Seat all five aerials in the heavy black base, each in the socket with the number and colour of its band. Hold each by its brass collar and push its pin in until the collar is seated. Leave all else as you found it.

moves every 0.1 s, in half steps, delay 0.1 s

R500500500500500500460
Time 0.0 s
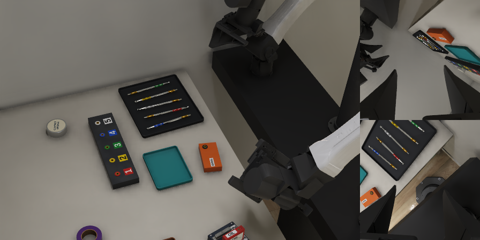C544 R528756593468594493550524583075 L551768491459531586439561449075

R494504496493512498460
R487512488482532498460
R476522479469552496478
R467532473460568495500
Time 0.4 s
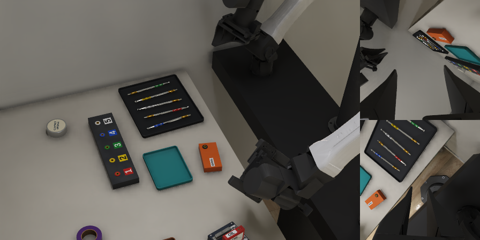C544 R526757591468594489562530572021 L551768491459531586439561449075

R456542467456576495500
R452548462454578495500
R447554459453580493500
R445558458453580493500
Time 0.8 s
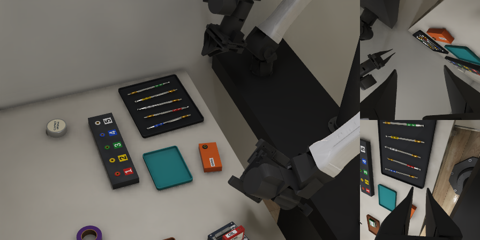C544 R518764585463591480587542527021 L551768491459531586439561449075

R442562457453580493500
R440566456453580493500
R440568456453580493500
R440566456453578493500
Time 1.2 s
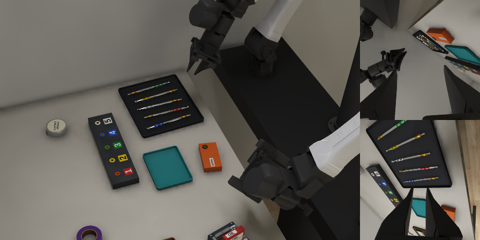C544 R508775577455585475588539473021 L551768491459531586439561449075

R442566457453580493500
R445566460453580493500
R451562464453580493500
R455560469453580493500
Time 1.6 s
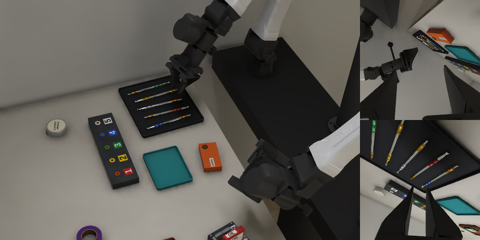C544 R498785570446580475565522427021 L551768491459531586439561449075

R460554476459570493500
R466548482470552494500
R477536489482532496500
hold
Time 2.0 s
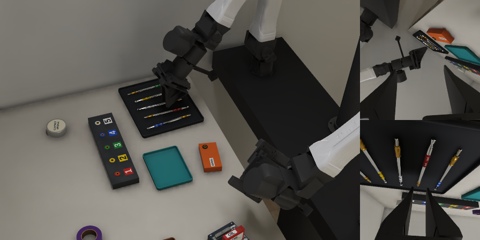C544 R492793566440577478537503407021 L551768491459531586439561449075

R495510498
hold
hold
R489508500499502504500
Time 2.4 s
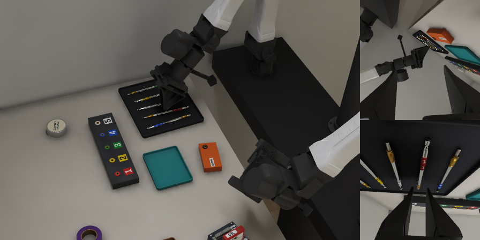C544 R491794565440577478536502407021 L551768491459531586439561449075

R475514496498502511500
R465520491497500516500
R462524488496500518500
R465524491496500518500
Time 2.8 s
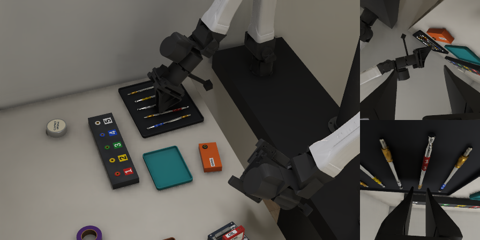C544 R486796564434571477535503406021 L551768491459531586439561449075

R472522493496500514500
R483518495
R491516499
hold
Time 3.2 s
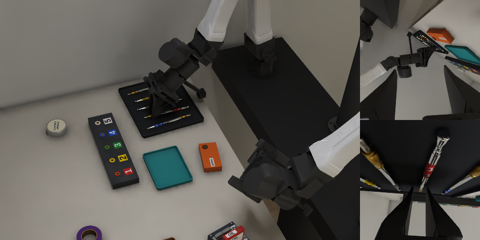C544 R482799562429566475535503406021 L551768491459531586439561449075

hold
R505510507504500499500
hold
R505510507503500497479
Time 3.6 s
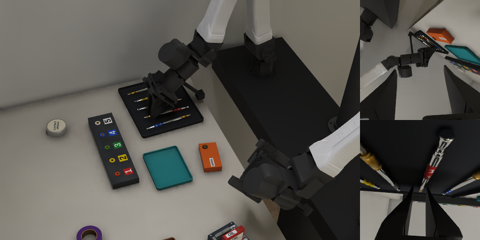C544 R482799562429566475535503407021 L551768491459531586439561449075

R506510506
hold
hold
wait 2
R503500501520486497500
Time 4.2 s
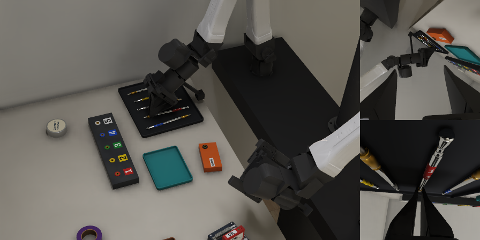C544 R482799562429566475536503407006 L551768491459531586439561449075

R498492494537470497500
R490482484552454498500
R480472469559446500500
R470462451562440501500
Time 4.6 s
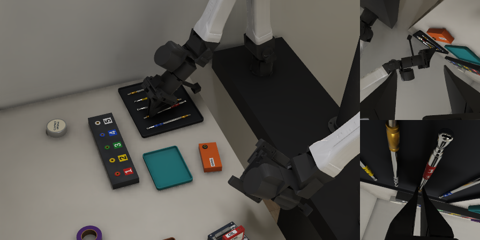C544 R481797560435573477555525420006 L551768491459531586439561449075

R463460439564438501500
R463462431566438500500
R465466425566440500500
R465466419566440500500
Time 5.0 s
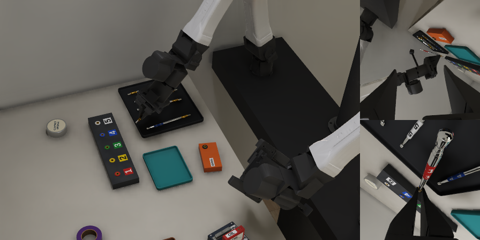C544 R474791548442580484578548459006 L551768491459531586439561449075

R463466415564440501500
R462466412564440501500
R464468411563440499500
R466470410563440499500
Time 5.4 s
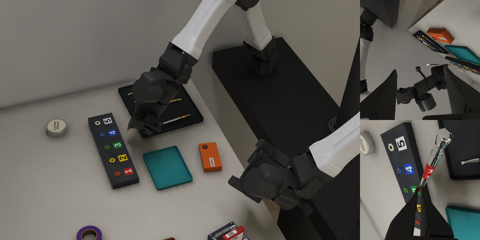C544 R468785534445584495583555509006 L551768491459531586439561449075

R471472413563440499500
R475476418566440500500
R478480421566440500500
R484484425566440500500
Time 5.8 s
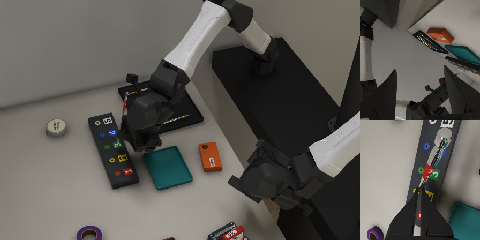C544 R463780519445583508572542556006 L551768491459531586439561449075

R488486432564440501500
R493492439564440501500
R493496445564442501500
R498504452555450500500
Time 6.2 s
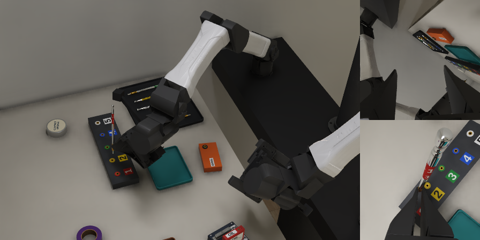C544 R461778508440578518545514588006 L551768491459531586439561449075

R501510461542462500500
R505518473526476501500
R506522481
R504516488
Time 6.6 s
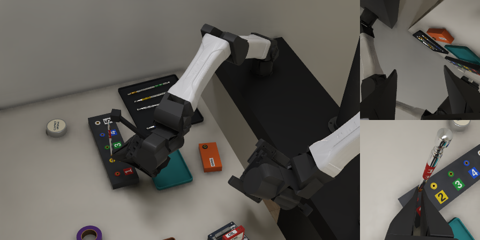C544 R462781503437574522530497595006 L551768491459531586439561449075

hold
hold
hold
R504512494
R508522493503498501500
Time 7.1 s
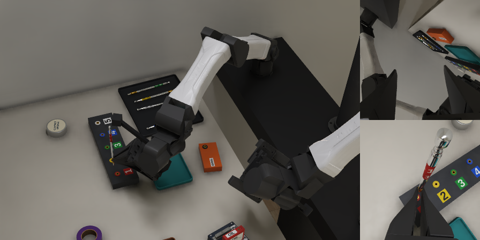C544 R462782503437574522529497596006 L551768491459531586439561449075

R511530494
R511532496502498499500
R508530497
R504528499
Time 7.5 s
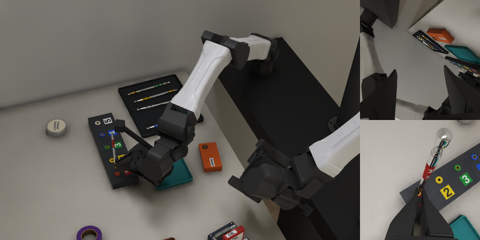C544 R464787502437574521528496596006 L551768491459531586439561449075

R503526501
R505524502502498499500
R510532503504498492500
R515544505504498488500
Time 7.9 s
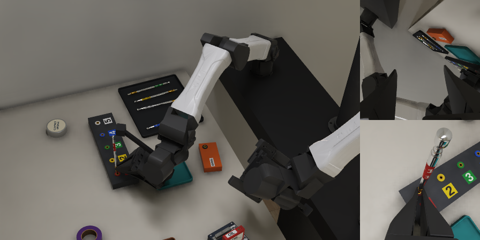C544 R464789502436574521528496596006 L551768491459531586439561449075

R518546504504498486500
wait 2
R525546498505496483500
R533550490504494482500
R533550490504494482500
R533548492
hold
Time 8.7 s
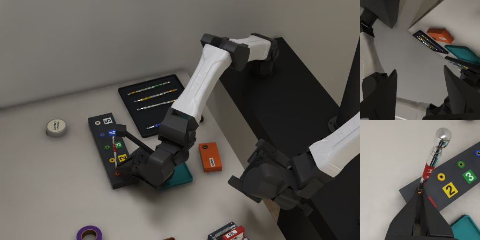C544 R465789501437575521527496596006 L551768491459531586439561449075

R533548492
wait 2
R532574506505496479500
R535604520508498474500
R553644534513498459500
R574686552520498442500
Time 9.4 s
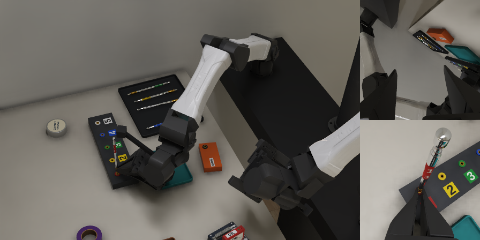C544 R465791502437574521528496596006 L551768491459531586439561449075

R603726569524498425500
R627756582530498413500
R629758588530500413500
R622750586
R598712567526498429500
R578670546520496444500
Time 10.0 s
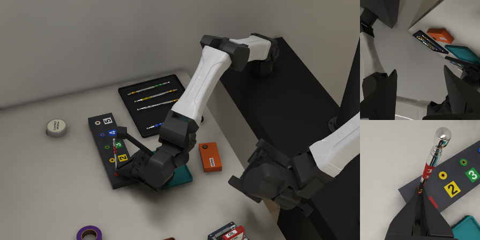C544 R465793502438575521527496596006 L551768491459531586439561449075

R552626532514498461500
R530578519508498476500
R511528507503498490500
R497484497497500503500
R494478496496500506500
R495480493
hold
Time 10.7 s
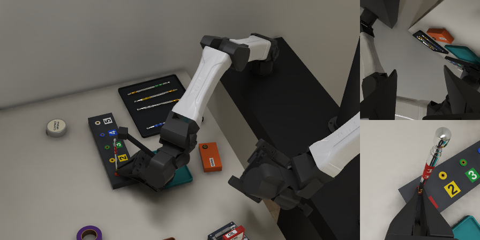C544 R464791502435573521528497596006 L551768491459531586439561449075

hold
R497480492497498503515
hold
hold
hold
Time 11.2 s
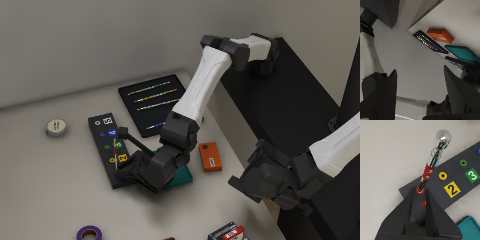C544 R464791502435573521528497596021 L551768491459531586439561449075

R506480500492506503500
R522474509487516498500
R541476526481532494500
R553484541473548489500
R560490555467562486500
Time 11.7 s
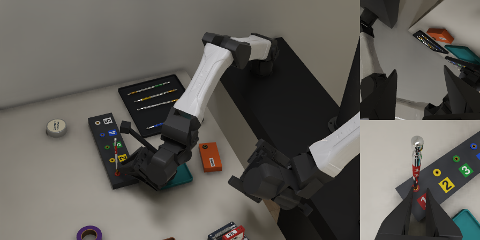C544 R468788504439576523539504592021 L551768491459531586439561449075

R563492564467570484500
R569492569467576484500
R568490578469580485500
R564490585472584487500
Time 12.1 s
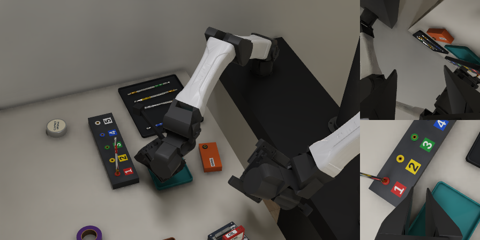C544 R479788516458586530574513566021 L551768491459531586439561449075

R563492592478586487500
R562496597483588487500
R565498598486590486500
R563498599489592487500
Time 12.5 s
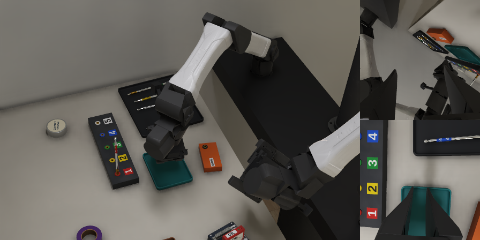C544 R490787531481592534597512520021 L551768491459531586439561449075

R560496596492594488500
R553494589498594488500
R547494583502596487500
R542496576506598487500
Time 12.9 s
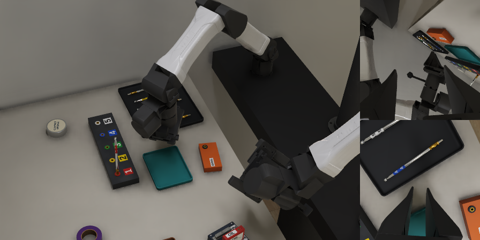C544 R499787548507594533594505465021 L551768491459531586439561449075

R535500568510600486500
R531504557512590487500
R522510543511572488500
R516514528509548490500
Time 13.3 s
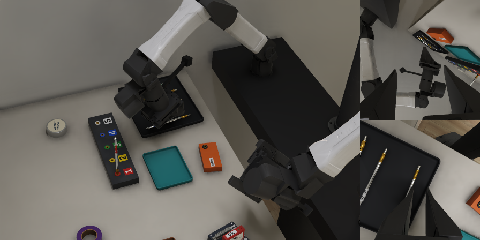C544 R505788559532591527561502421021 L551768491459531586439561449075

R510510517506528494500
hold
hold
hold
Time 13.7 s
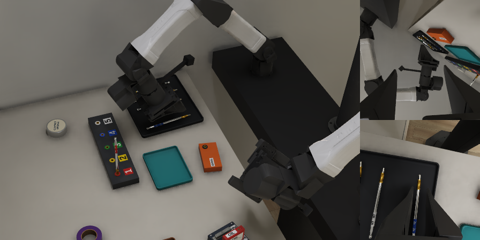C544 R506789561538589524548503412021 L551768491459531586439561449075

R508518506504502488500
R511534507506502481500
R508548506506500481500
R503548503505500485500
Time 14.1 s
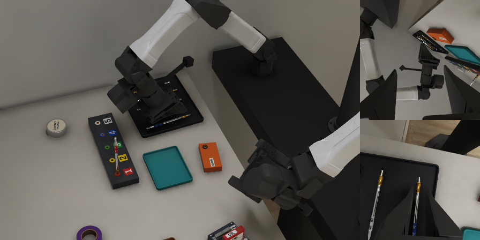C544 R507793562544586526548502412021 L551768491459531586439561449075

R503538501
R503530501
R501520502499502498500
hold
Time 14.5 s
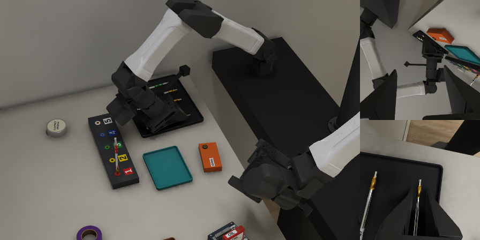C544 R508799562547584528548502412021 L551768491459531586439561449075

hold
R501510502499500498479
hold
hold
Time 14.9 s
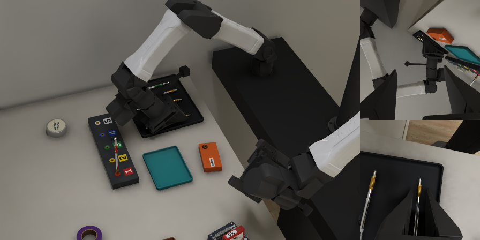C544 R508799562548583527548501412007 L551768491459531586439561449075

hold
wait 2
R494500496493502515500
R484490491485502535500
R459476481475504556500
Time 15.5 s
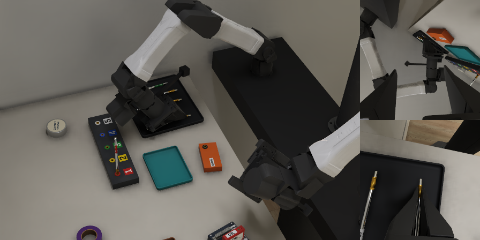C544 R508798562545585526548502412006 L551768491459531586439561449075

R433462467467504569500
R409452454465504576500
R396450448465502576500
R389452444469502573500
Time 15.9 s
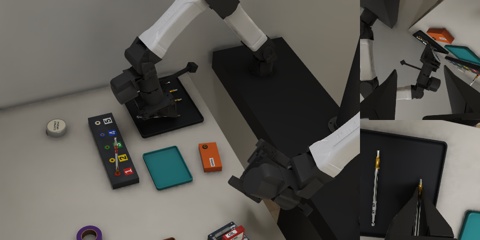C544 R496793556508599508544504411006 L551768491459531586439561449075

R386456441470504570500
R384456442469504568500
R379458441467504569500
R382462444468504571500
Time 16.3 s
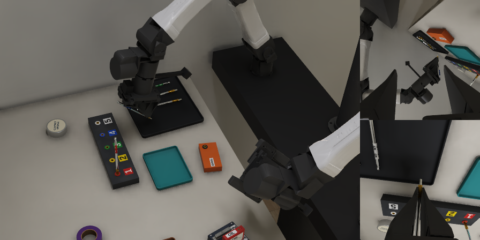C544 R476786547467594490541505409006 L551768491459531586439561449075

R391468445468502571500
R407478459470504566500
R423486468473502561500
R442494480479502548500
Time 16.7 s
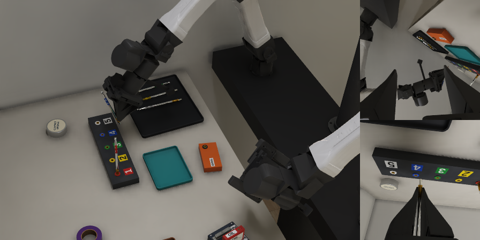C544 R458783538434571476537504407006 L551768491459531586439561449075

R457502488485500535500
R475514496490500520500
R486526507
R493524511
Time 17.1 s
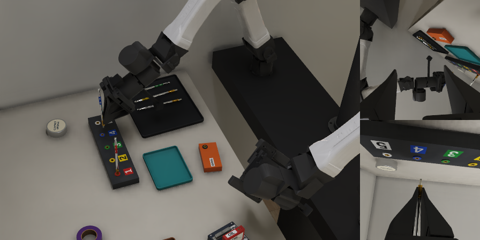C544 R451783536421554470536502407006 L551768491459531586439561449075

R496516508
hold
hold
R498520507
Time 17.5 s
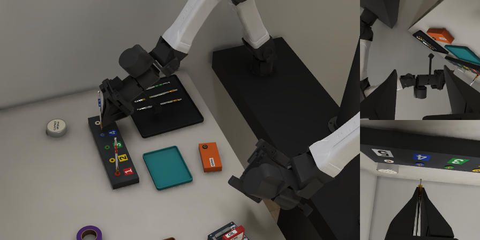C544 R451785537421553471536502407006 L551768491459531586439561449075

R499536509502502499500
R498540507
R498530505
R499520503500500500500
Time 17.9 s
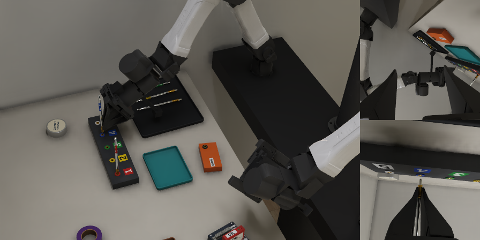C544 R451790538421554472535503407006 L551768491459531586439561449075

R501518504501500497500
R515534512506500492500
R525550517509500484500
R526554518
R526554520511500483500
hold
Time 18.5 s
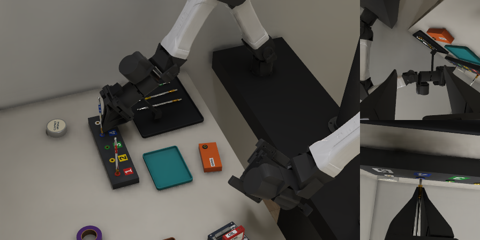C544 R450791538421554472535503406006 L551768491459531586439561449075

hold
R541578526515500476500
R559608534520500465500
R590646557529500449500
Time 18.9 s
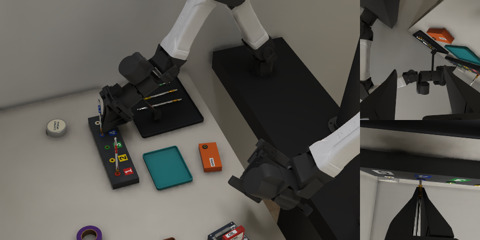C544 R451792538421554471536503407006 L551768491459531586439561449075

R629684581540498433500
R673720604550498414500
R708746625557498399500
R714744630559498398500
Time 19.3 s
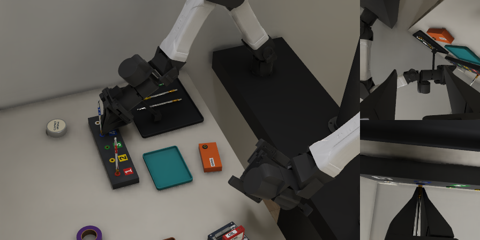C544 R450793538421554472535503407006 L551768491459531586439561449075

R708736625558498401500
R670706603549500417500
R625668577539500435500
R585622553526500455500
R547574530516500473500
R514522510506500492500
R487478494496502506500
R483468489493500511500
R482470492
hold
hold
R483470489494500508515
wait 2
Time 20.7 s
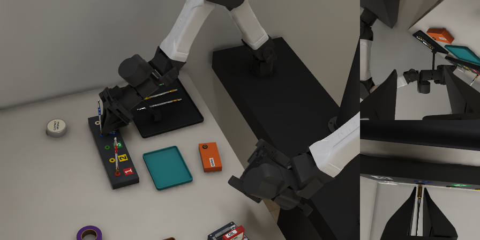C544 R449792537420553471535502407021 L551768491459531586439561449075

hold
R500472500
R517462513
R541460543499500498500
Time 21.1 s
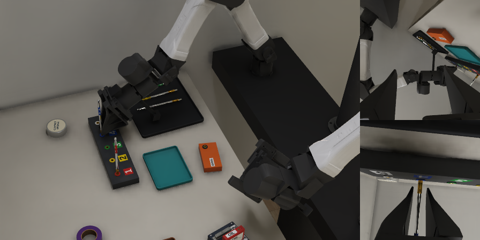C544 R450789538419551471535502406021 L551768491459531586439561449075

R564472583505502485500
R575488620508502476500
R578506640511502473500
R576516643511500473500
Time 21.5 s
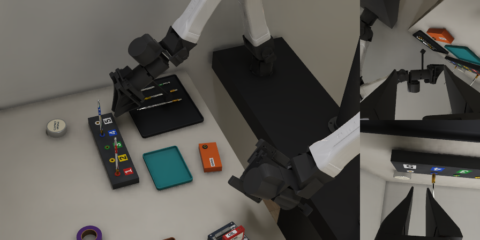C544 R460786555424560474534502406021 L551768491459531586439561449075

R578520642511500473500
R576518636510500473500
R572516629510500473500
R560516608508500476500
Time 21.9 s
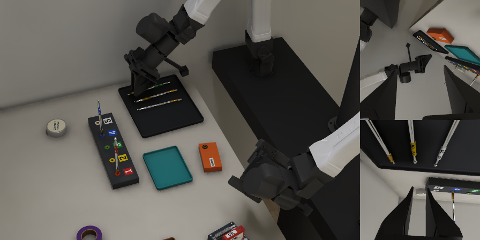C544 R472789579435573479534503406021 L551768491459531586439561449075

R541520579
R524520549503500490500
R515514524
R508506510
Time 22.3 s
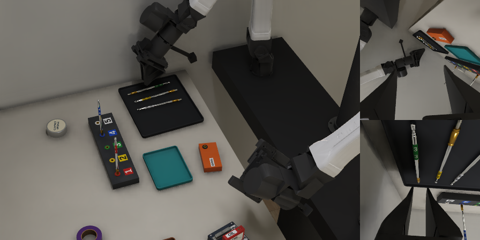C544 R477791590440577481534503406021 L551768491459531586439561449075

hold
R507504502499500498500
R499510496498500501500
R485520488494500508500
R471528483493500515500
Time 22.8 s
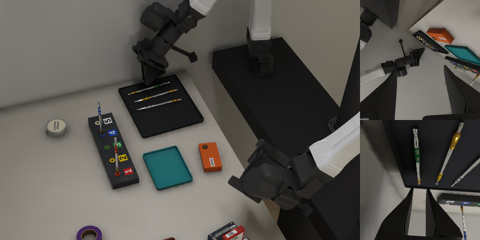C544 R477792589439577480534503406021 L551768491459531586439561449075

R466534482492500518500
R469534484493498515500
R476530487494498513500
R486526490
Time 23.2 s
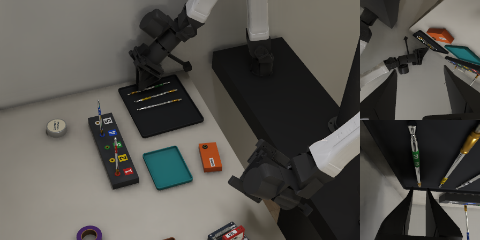C544 R471797587432570477534502406021 L551768491459531586439561449075

R494522494
R499518496498500501500
R503512497
hold
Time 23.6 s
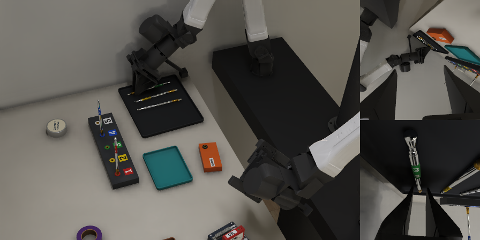C544 R469799587429567476534503406021 L551768491459531586439561449075

hold
R509510497499500496479
hold
hold
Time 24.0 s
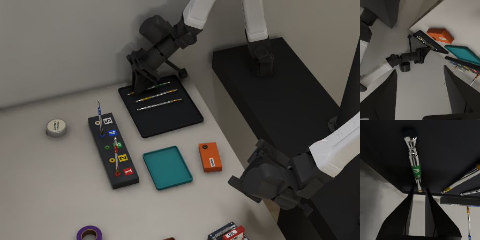C544 R469799586429566476534502406006 L551768491459531586439561449075

hold
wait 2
R508502493515486495500
R508492487531472493500
R508482474548458491500
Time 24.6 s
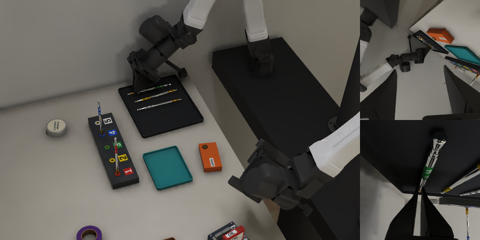C544 R469799586431569477540509409006 L551768491459531586439561449075

R504474464557452493500
R498466452561446497500
R492462441561444499500
R490460431561444499500
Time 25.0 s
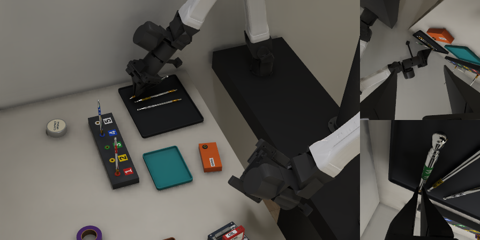C544 R470796578441579483565534433006 L551768491459531586439561449075

R488460424561444497500
R486466418563442497500
R484470412564442494500
R483472411564442494500
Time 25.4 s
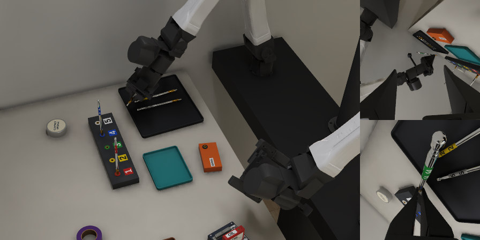C544 R468789565446584494582551474006 L551768491459531586439561449075

R480472409562442495500
R478474408562440495500
R476476409562440495500
R473480412564438494500
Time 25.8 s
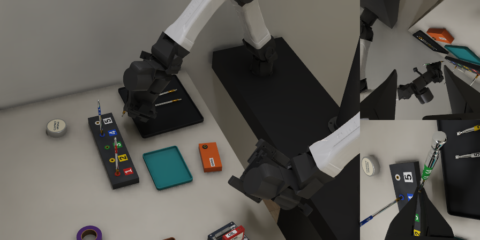C544 R464785550448585507584549522006 L551768491459531586439561449075

R472482416564438494500
R470484422566438495500
R472488427564440496500
R473492437564440494500
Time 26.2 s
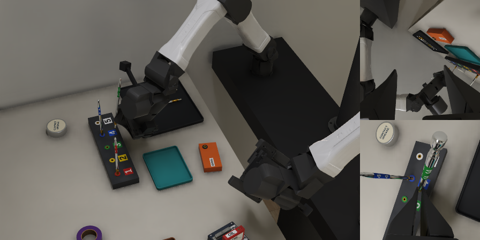C544 R459782536446582520569530566006 L551768491459531586439561449075

R476498445564442494500
R481504452556450495500
R485512459541462496500
R494520470525478498500
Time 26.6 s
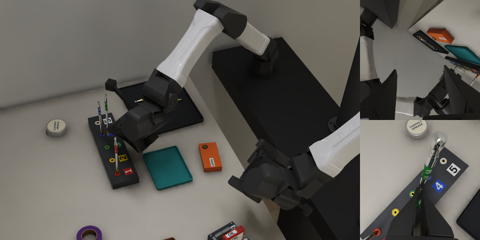C544 R456782528441576528546502589006 L551768491459531586439561449075

R499522479513490500500
R502518489
hold
hold
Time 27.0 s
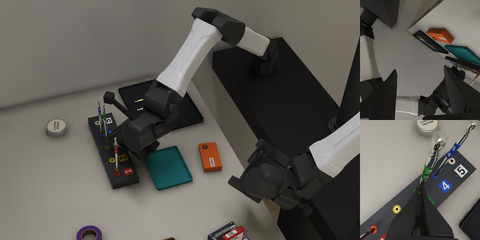C544 R456785525441575530542497591006 L551768491459531586439561449075

hold
R492508501501500502500
R488516502
R490518501501500502500
R495518504502502499500
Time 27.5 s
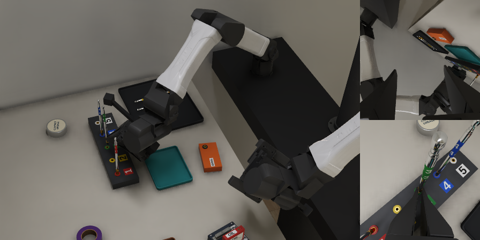C544 R455787525440575530542497591006 L551768491459531586439561449075

R503526508502500493500
R509536507502500489500
R512534509
hold
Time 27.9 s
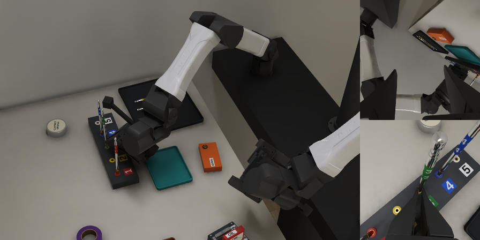C544 R455789525441575530542497591006 L551768491459531586439561449075

hold
R521562512505498483500
R533594516506496476500
R554630527510496462500
R579668542512496445500
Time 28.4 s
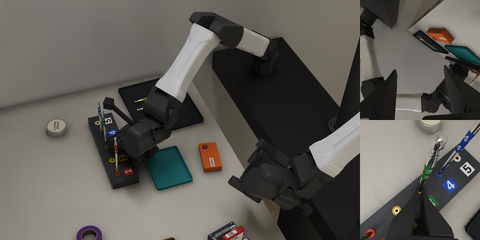C544 R456791525440575529541498591006 L551768491459531586439561449075

R607704555516498426500
R632734566518498413500
R635734569518498413500
R631726564519498415500
R606692553515498429500
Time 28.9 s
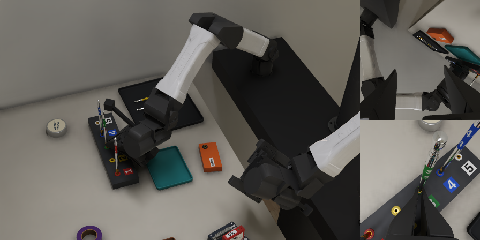C544 R456793525441576529541497591006 L551768491459531586439561449075

R576652541512498445500
R552610528510496462500
R528566518507498478500
R508518510504500494500
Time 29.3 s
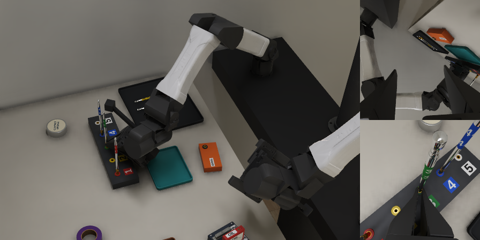C544 R455792525439574529541498591006 L551768491459531586439561449075

R492478501500500506500
R489472500500500506500
hold
R491474499498502507500
hold
hold
R489474500498502507515
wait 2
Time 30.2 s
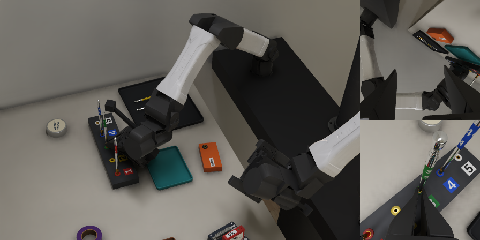C544 R455791525438573530541498591018 L551768491459531586439561449075

hold
R496476499
R509466497493512505500
R527458497485526501500
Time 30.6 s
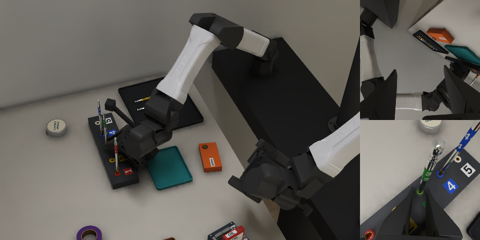C544 R455789525438573530543499590021 L551768491459531586439561449075

R550452503477544495500
R570460513472558493500
R582476534471568489500
R585490555473572489500
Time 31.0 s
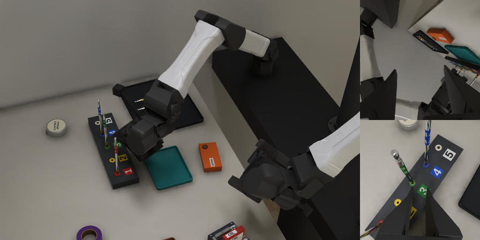C544 R465781528450579535568511572021 L551768491459531586439561449075

R587502571474576488500
R582502581475578490500
R572498595476580494500
R564498607479580495500
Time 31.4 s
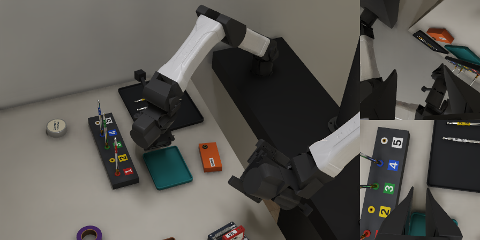C544 R479782541474587541593512533021 L551768491459531586439561449075

R561502616483582493500
R557508620487582492500
R554512621490586491500
R549514619494586489500
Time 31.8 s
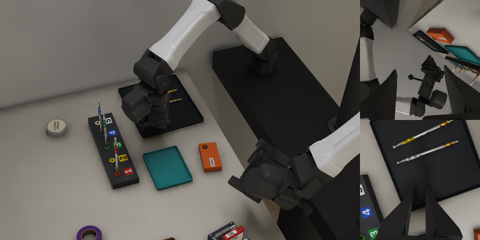C544 R488784562498592540598509484021 L551768491459531586439561449075

R541512615497588491500
R538510612499590490500
R530508602500592489500
R525510587504588488500
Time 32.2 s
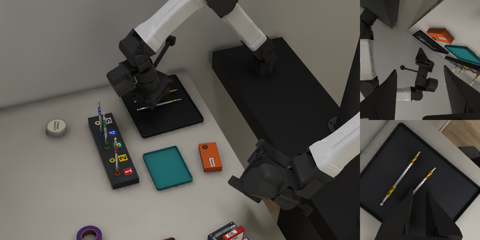C544 R494786580523592533577504437021 L551768491459531586439561449075

R520516569504574488500
R514522550505554490500
R507518531504532494500
hold
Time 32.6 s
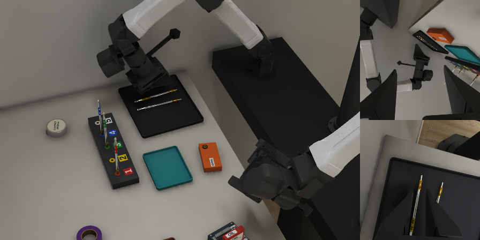C544 R496789590538589525550503414021 L551768491459531586439561449075

hold
hold
R506518494502504489500
R510534486506504481500
R510546486507506478500
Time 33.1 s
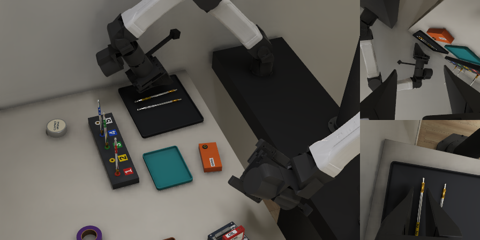C544 R496790590541588525548502412021 L551768491459531586439561449075

R509546488507504483500
R504538494
R503530497
R501520496
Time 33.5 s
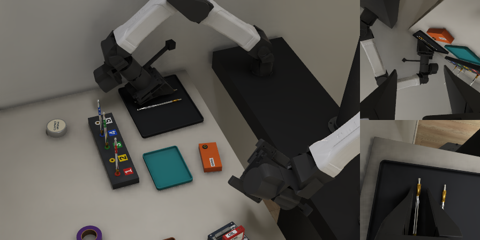C544 R498798589549583527547501412021 L551768491459531586439561449075

R499512496
hold
hold
R499512496500502500479
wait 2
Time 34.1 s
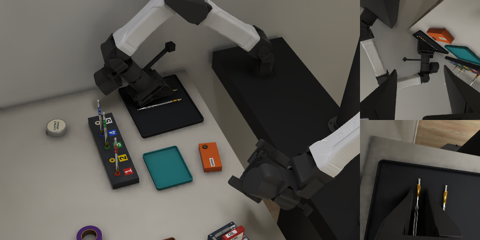C544 R498798589550582527546501411008 L551768491459531586439561449075

hold
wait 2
R493504487499498520500
R489494476497494539500
R478478455492492560500
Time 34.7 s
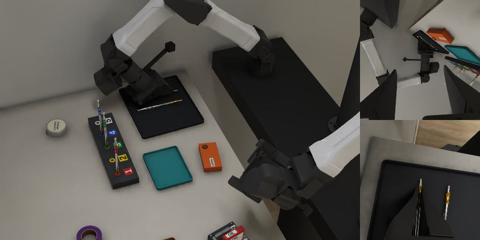C544 R498798589546584528547504412006 L551768491459531586439561449075

R464462430488490572500
R453448409485492577500
R450444395484494574500
R445448386482496568500
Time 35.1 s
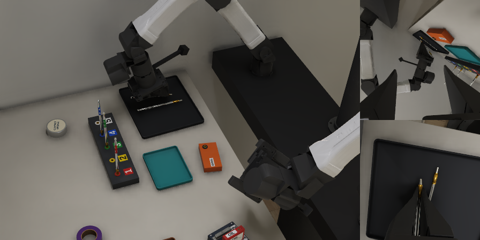C544 R492792576506597523548517414006 L551768491459531586439561449075

R441454381480496562500
R437460378477496559500
R437464376476498557500
R431466372471498557500
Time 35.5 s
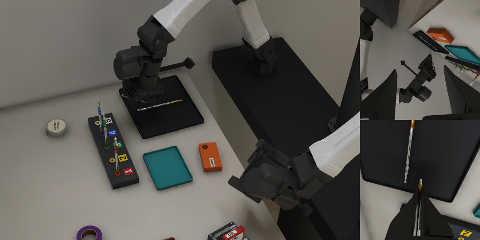C544 R481785556469595510542523412006 L551768491459531586439561449075

R427470371468498554500
R422472371463498556500
R423482374458498555500
R432494386457500551500
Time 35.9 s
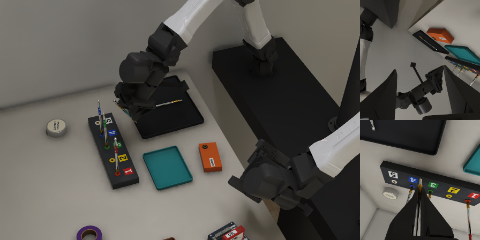C544 R468780534440580493536518409006 L551768491459531586439561449075

R447508404459500546500
R461518425466500535500
R474524444473498526500
R487528462
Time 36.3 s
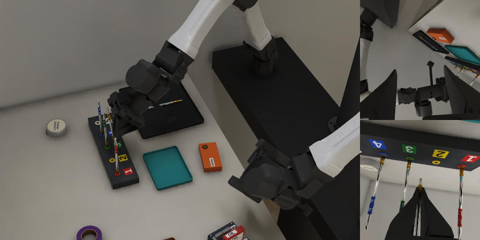C544 R460781518423559476533506406006 L551768491459531586439561449075

R498528477492500507500
hold
hold
hold
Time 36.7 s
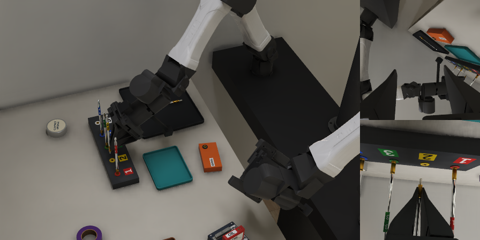C544 R459785515420554473534502406006 L551768491459531586439561449075

R505522496
R506534494500500500500
R507538495
R504530499
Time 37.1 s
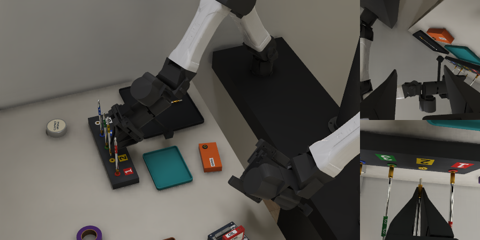C544 R459788514421554473534503406006 L551768491459531586439561449075

R500520500
R503520503502500499500
R516536509507498491500
R523552517510498486500
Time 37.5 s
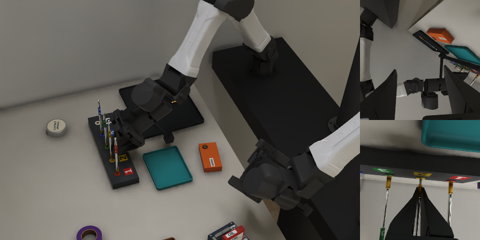C544 R459791514420554473534503406006 L551768491459531586439561449075

R527554516512498485500
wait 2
R534580530516498479500
R547610543523498470500
R577650566536496458500
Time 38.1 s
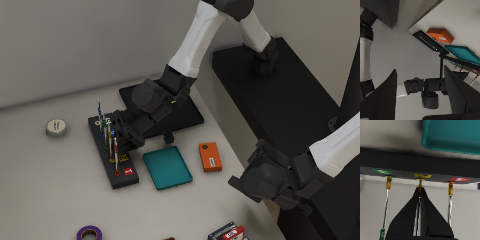C544 R459792514421554473534503406006 L551768491459531586439561449075

R610692595549496442500
R646728629563496427500
R673754659574496414500
R681752663575496412500
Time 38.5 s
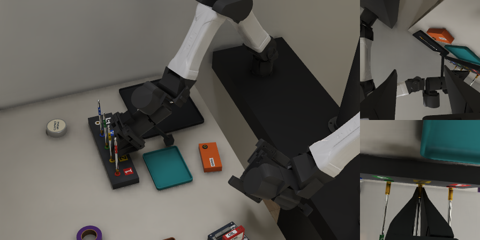C544 R460795515422556474534503406006 L551768491459531586439561449075

R675746658572496415500
R644714629562496429500
R606672596546496445500
R575628567533498461500
R542578536519498476500
R517528511506498492500
R493482492493500505500
R490474489491500505500
R490474489491498505500
R492476488491498505500
hold
R493476486491498505515
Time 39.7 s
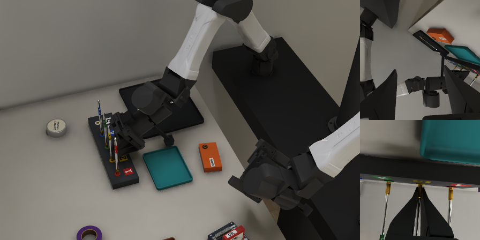C544 R459792514420554473533503406006 L551768491459531586439561449075

hold
hold
hold
R495478493495500504500
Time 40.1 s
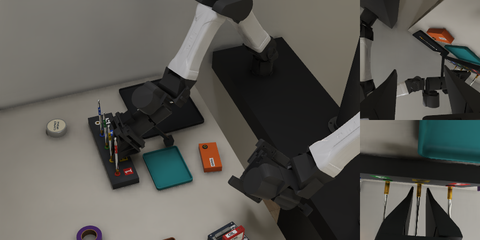C544 R459792514420553473533502406021 L551768491459531586439561449075

R509476507499500496500
R526480531503500484500
R551488558513498464500
R566498583519498446500
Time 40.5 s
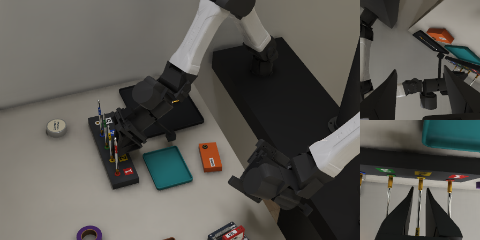C544 R462789517424560473534501406021 L551768491459531586439561449075

R578504606525500434500
R585502618526500431500
R587496624527500433500
R587490626525500434500
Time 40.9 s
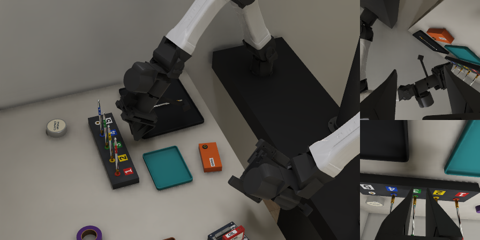C544 R476791537454588485535503406021 L551768491459531586439561449075

R584486627525500434500
R580484631525500434500
R573482629526500431500
R567488623528498429500
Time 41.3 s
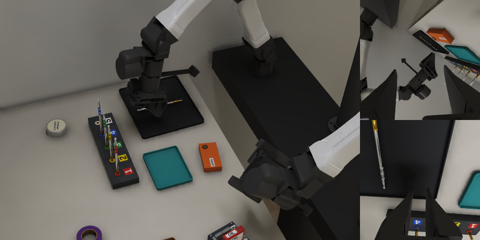C544 R490789560493600501536504407021 L551768491459531586439561449075

R557496607527498427500
R547500590526498429500
R532506565520500444500
R520512544514500461500
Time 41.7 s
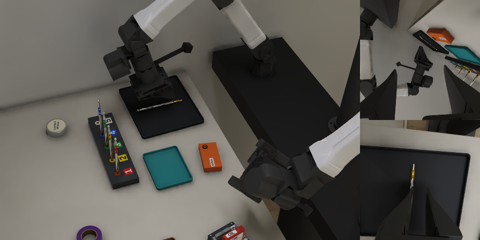C544 R499789576532593516539503408021 L551768491459531586439561449075

R511510526509500478500
hold
hold
hold
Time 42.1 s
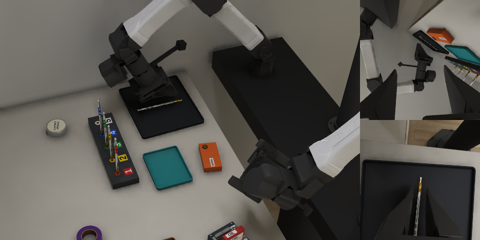C544 R500790579541589520539503408021 L551768491459531586439561449075

R502520499503502490500
R503536497505504483500
R502550499504504482500
R502548499504502486500
R503538501
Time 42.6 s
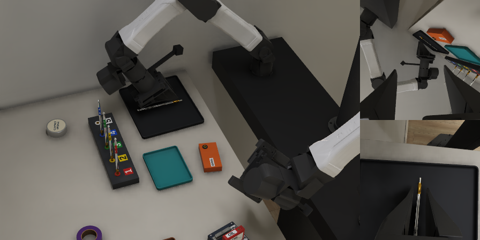C544 R501796578548585521537502407021 L551768491459531586439561449075

R503528501502502495500
R500518500
hold
hold
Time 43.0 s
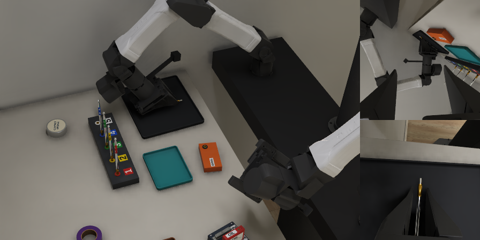C544 R501799578550584522537502407021 L551768491459531586439561449075

R500514500500500500479
hold
hold
hold
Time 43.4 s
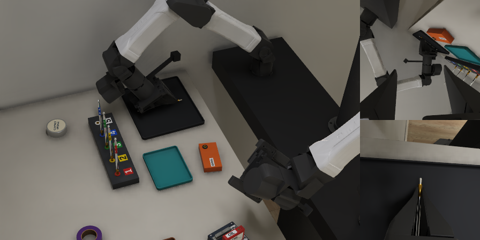C544 R501798579550584522538502407006 L551768491459531586439561449075

hold
hold
R492504494493502517500
R481494490485502535500
R457480481478502557500
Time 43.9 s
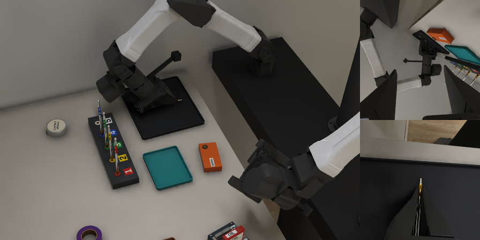C544 R501798578545587520537502407006 L551768491459531586439561449075

R429464468472500571500
R405454460471502578500
R394450453471502578500
R388454447471500574500
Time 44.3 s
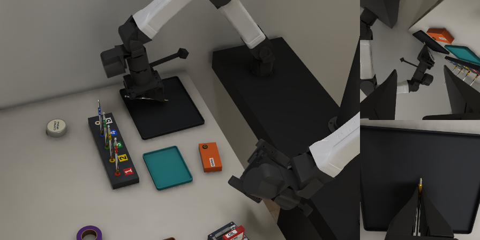C544 R486792572503600504536503407006 L551768491459531586439561449075

R384456442472500571500
R382460442472500571500
R379462441472500571500
R384466444472500571500
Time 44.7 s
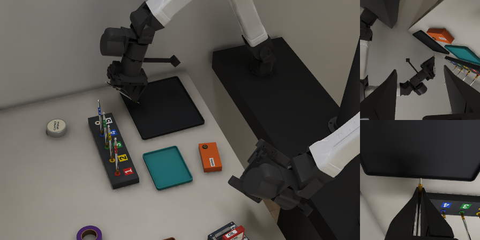C544 R466786563462592488535503406006 L551768491459531586439561449075

R391472445474500571500
R409480452475500568500
R428486458476500564500
R450494467480500550500
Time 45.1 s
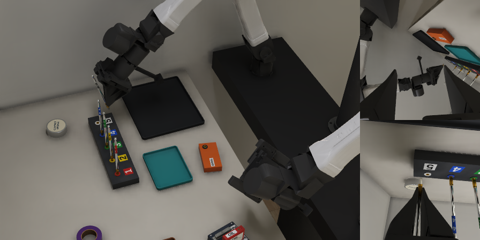C544 R450784554430567476534503406006 L551768491459531586439561449075

R467502472485500535500
R484514478492500520500
R497524484
R503524490
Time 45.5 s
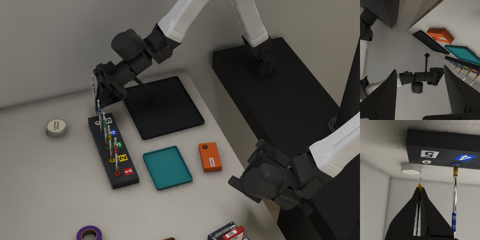C544 R445785550420553472534502406006 L551768491459531586439561449075

hold
hold
hold
R503514497
R504522494
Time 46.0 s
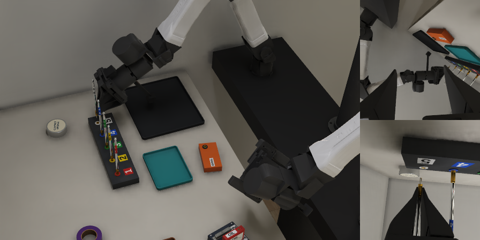C544 R446786550420553472534502406006 L551768491459531586439561449075

R502526495
R501524497
R502518499500500500500
R506520500501500497500
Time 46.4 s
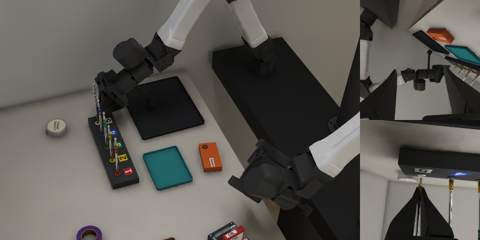C544 R446790549420554472534502406006 L551768491459531586439561449075

R517532505503500490500
R529548509507500485500
R531552510507500483500
hold
R531552510
hold
R529550511
R524544506507498485500
R519538500505498485500
R515536499504498488500
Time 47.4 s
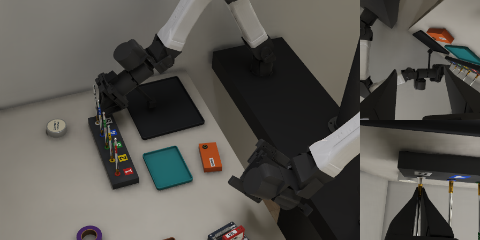C544 R446791549420554472534502406006 L551768491459531586439561449075

R515536499
hold
hold
R534566513510500480500
R559602528515500469500
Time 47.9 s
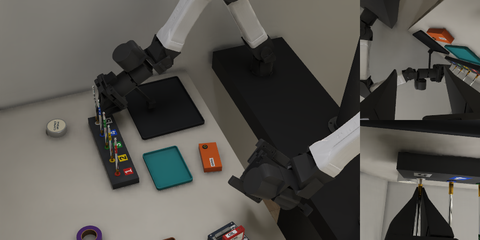C544 R446791549421554473534502406006 L551768491459531586439561449075

R596644544523500451500
R639684563531500432500
R683720585541500411500
R723746601548498396500
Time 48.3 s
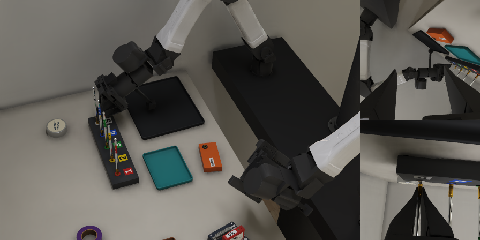C544 R446794550421555473534502406006 L551768491459531586439561449075

R729742605549500393500
R720734600547500398500
R679702585540500416500
R628662563530500434500
R588620545522500454500
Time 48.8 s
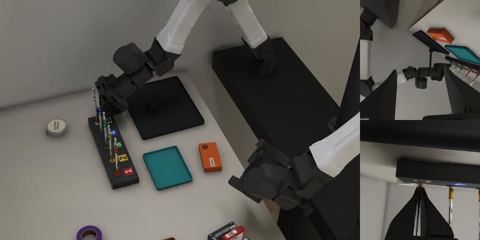C544 R445793549420553473533502406006 L551768491459531586439561449075

R549572523512500474500
R513520508504500492500
R485474493496500508500
R480466490494500513500
R480466492
hold
hold
R481468490495500510515
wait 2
R483472495
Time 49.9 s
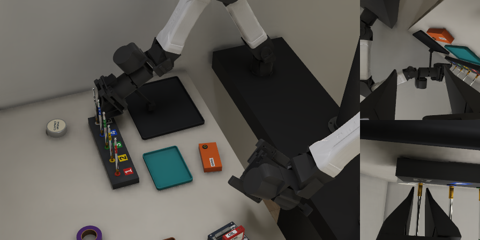C544 R445792549419552472534502406021 L551768491459531586439561449075

R495468498
R513462502
R540456516
R571454528
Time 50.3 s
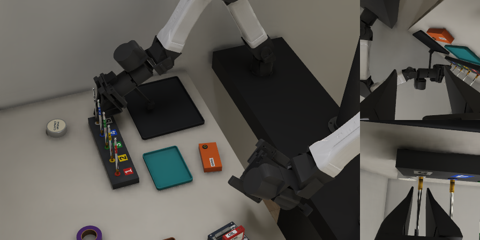C544 R446788549418549472534502406021 L551768491459531586439561449075

R586452533499500503519
R590450532
R578454528
R563462522
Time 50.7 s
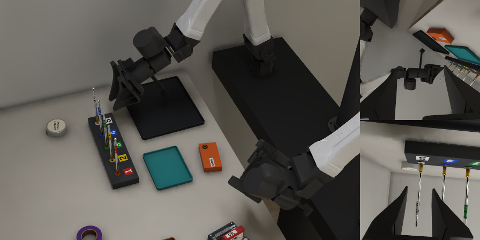C544 R459779554417548471534502406040 L551768491459531586439561449075

R545474518
hold
R514496504
hold
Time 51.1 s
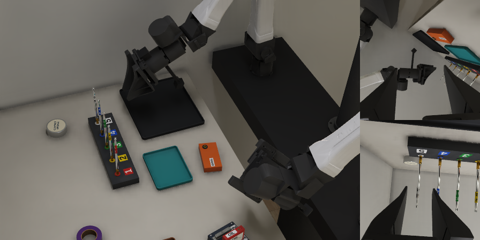C544 R466775557417548471534502406040 L551768491459531586439561449075

hold
hold
hold
hold
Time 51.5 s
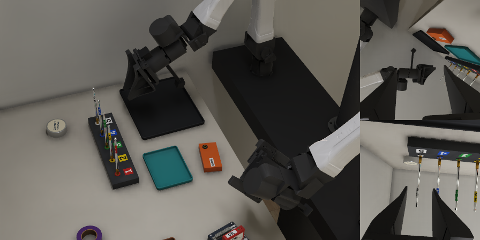C544 R466775557417548471534502406040 L551768491459531586439561449075

hold
hold
hold
hold
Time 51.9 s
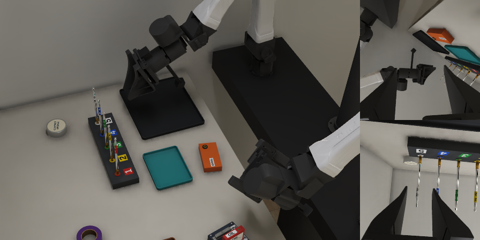C544 R466775557417548471534502406040 L551768491459531586439561449075

done
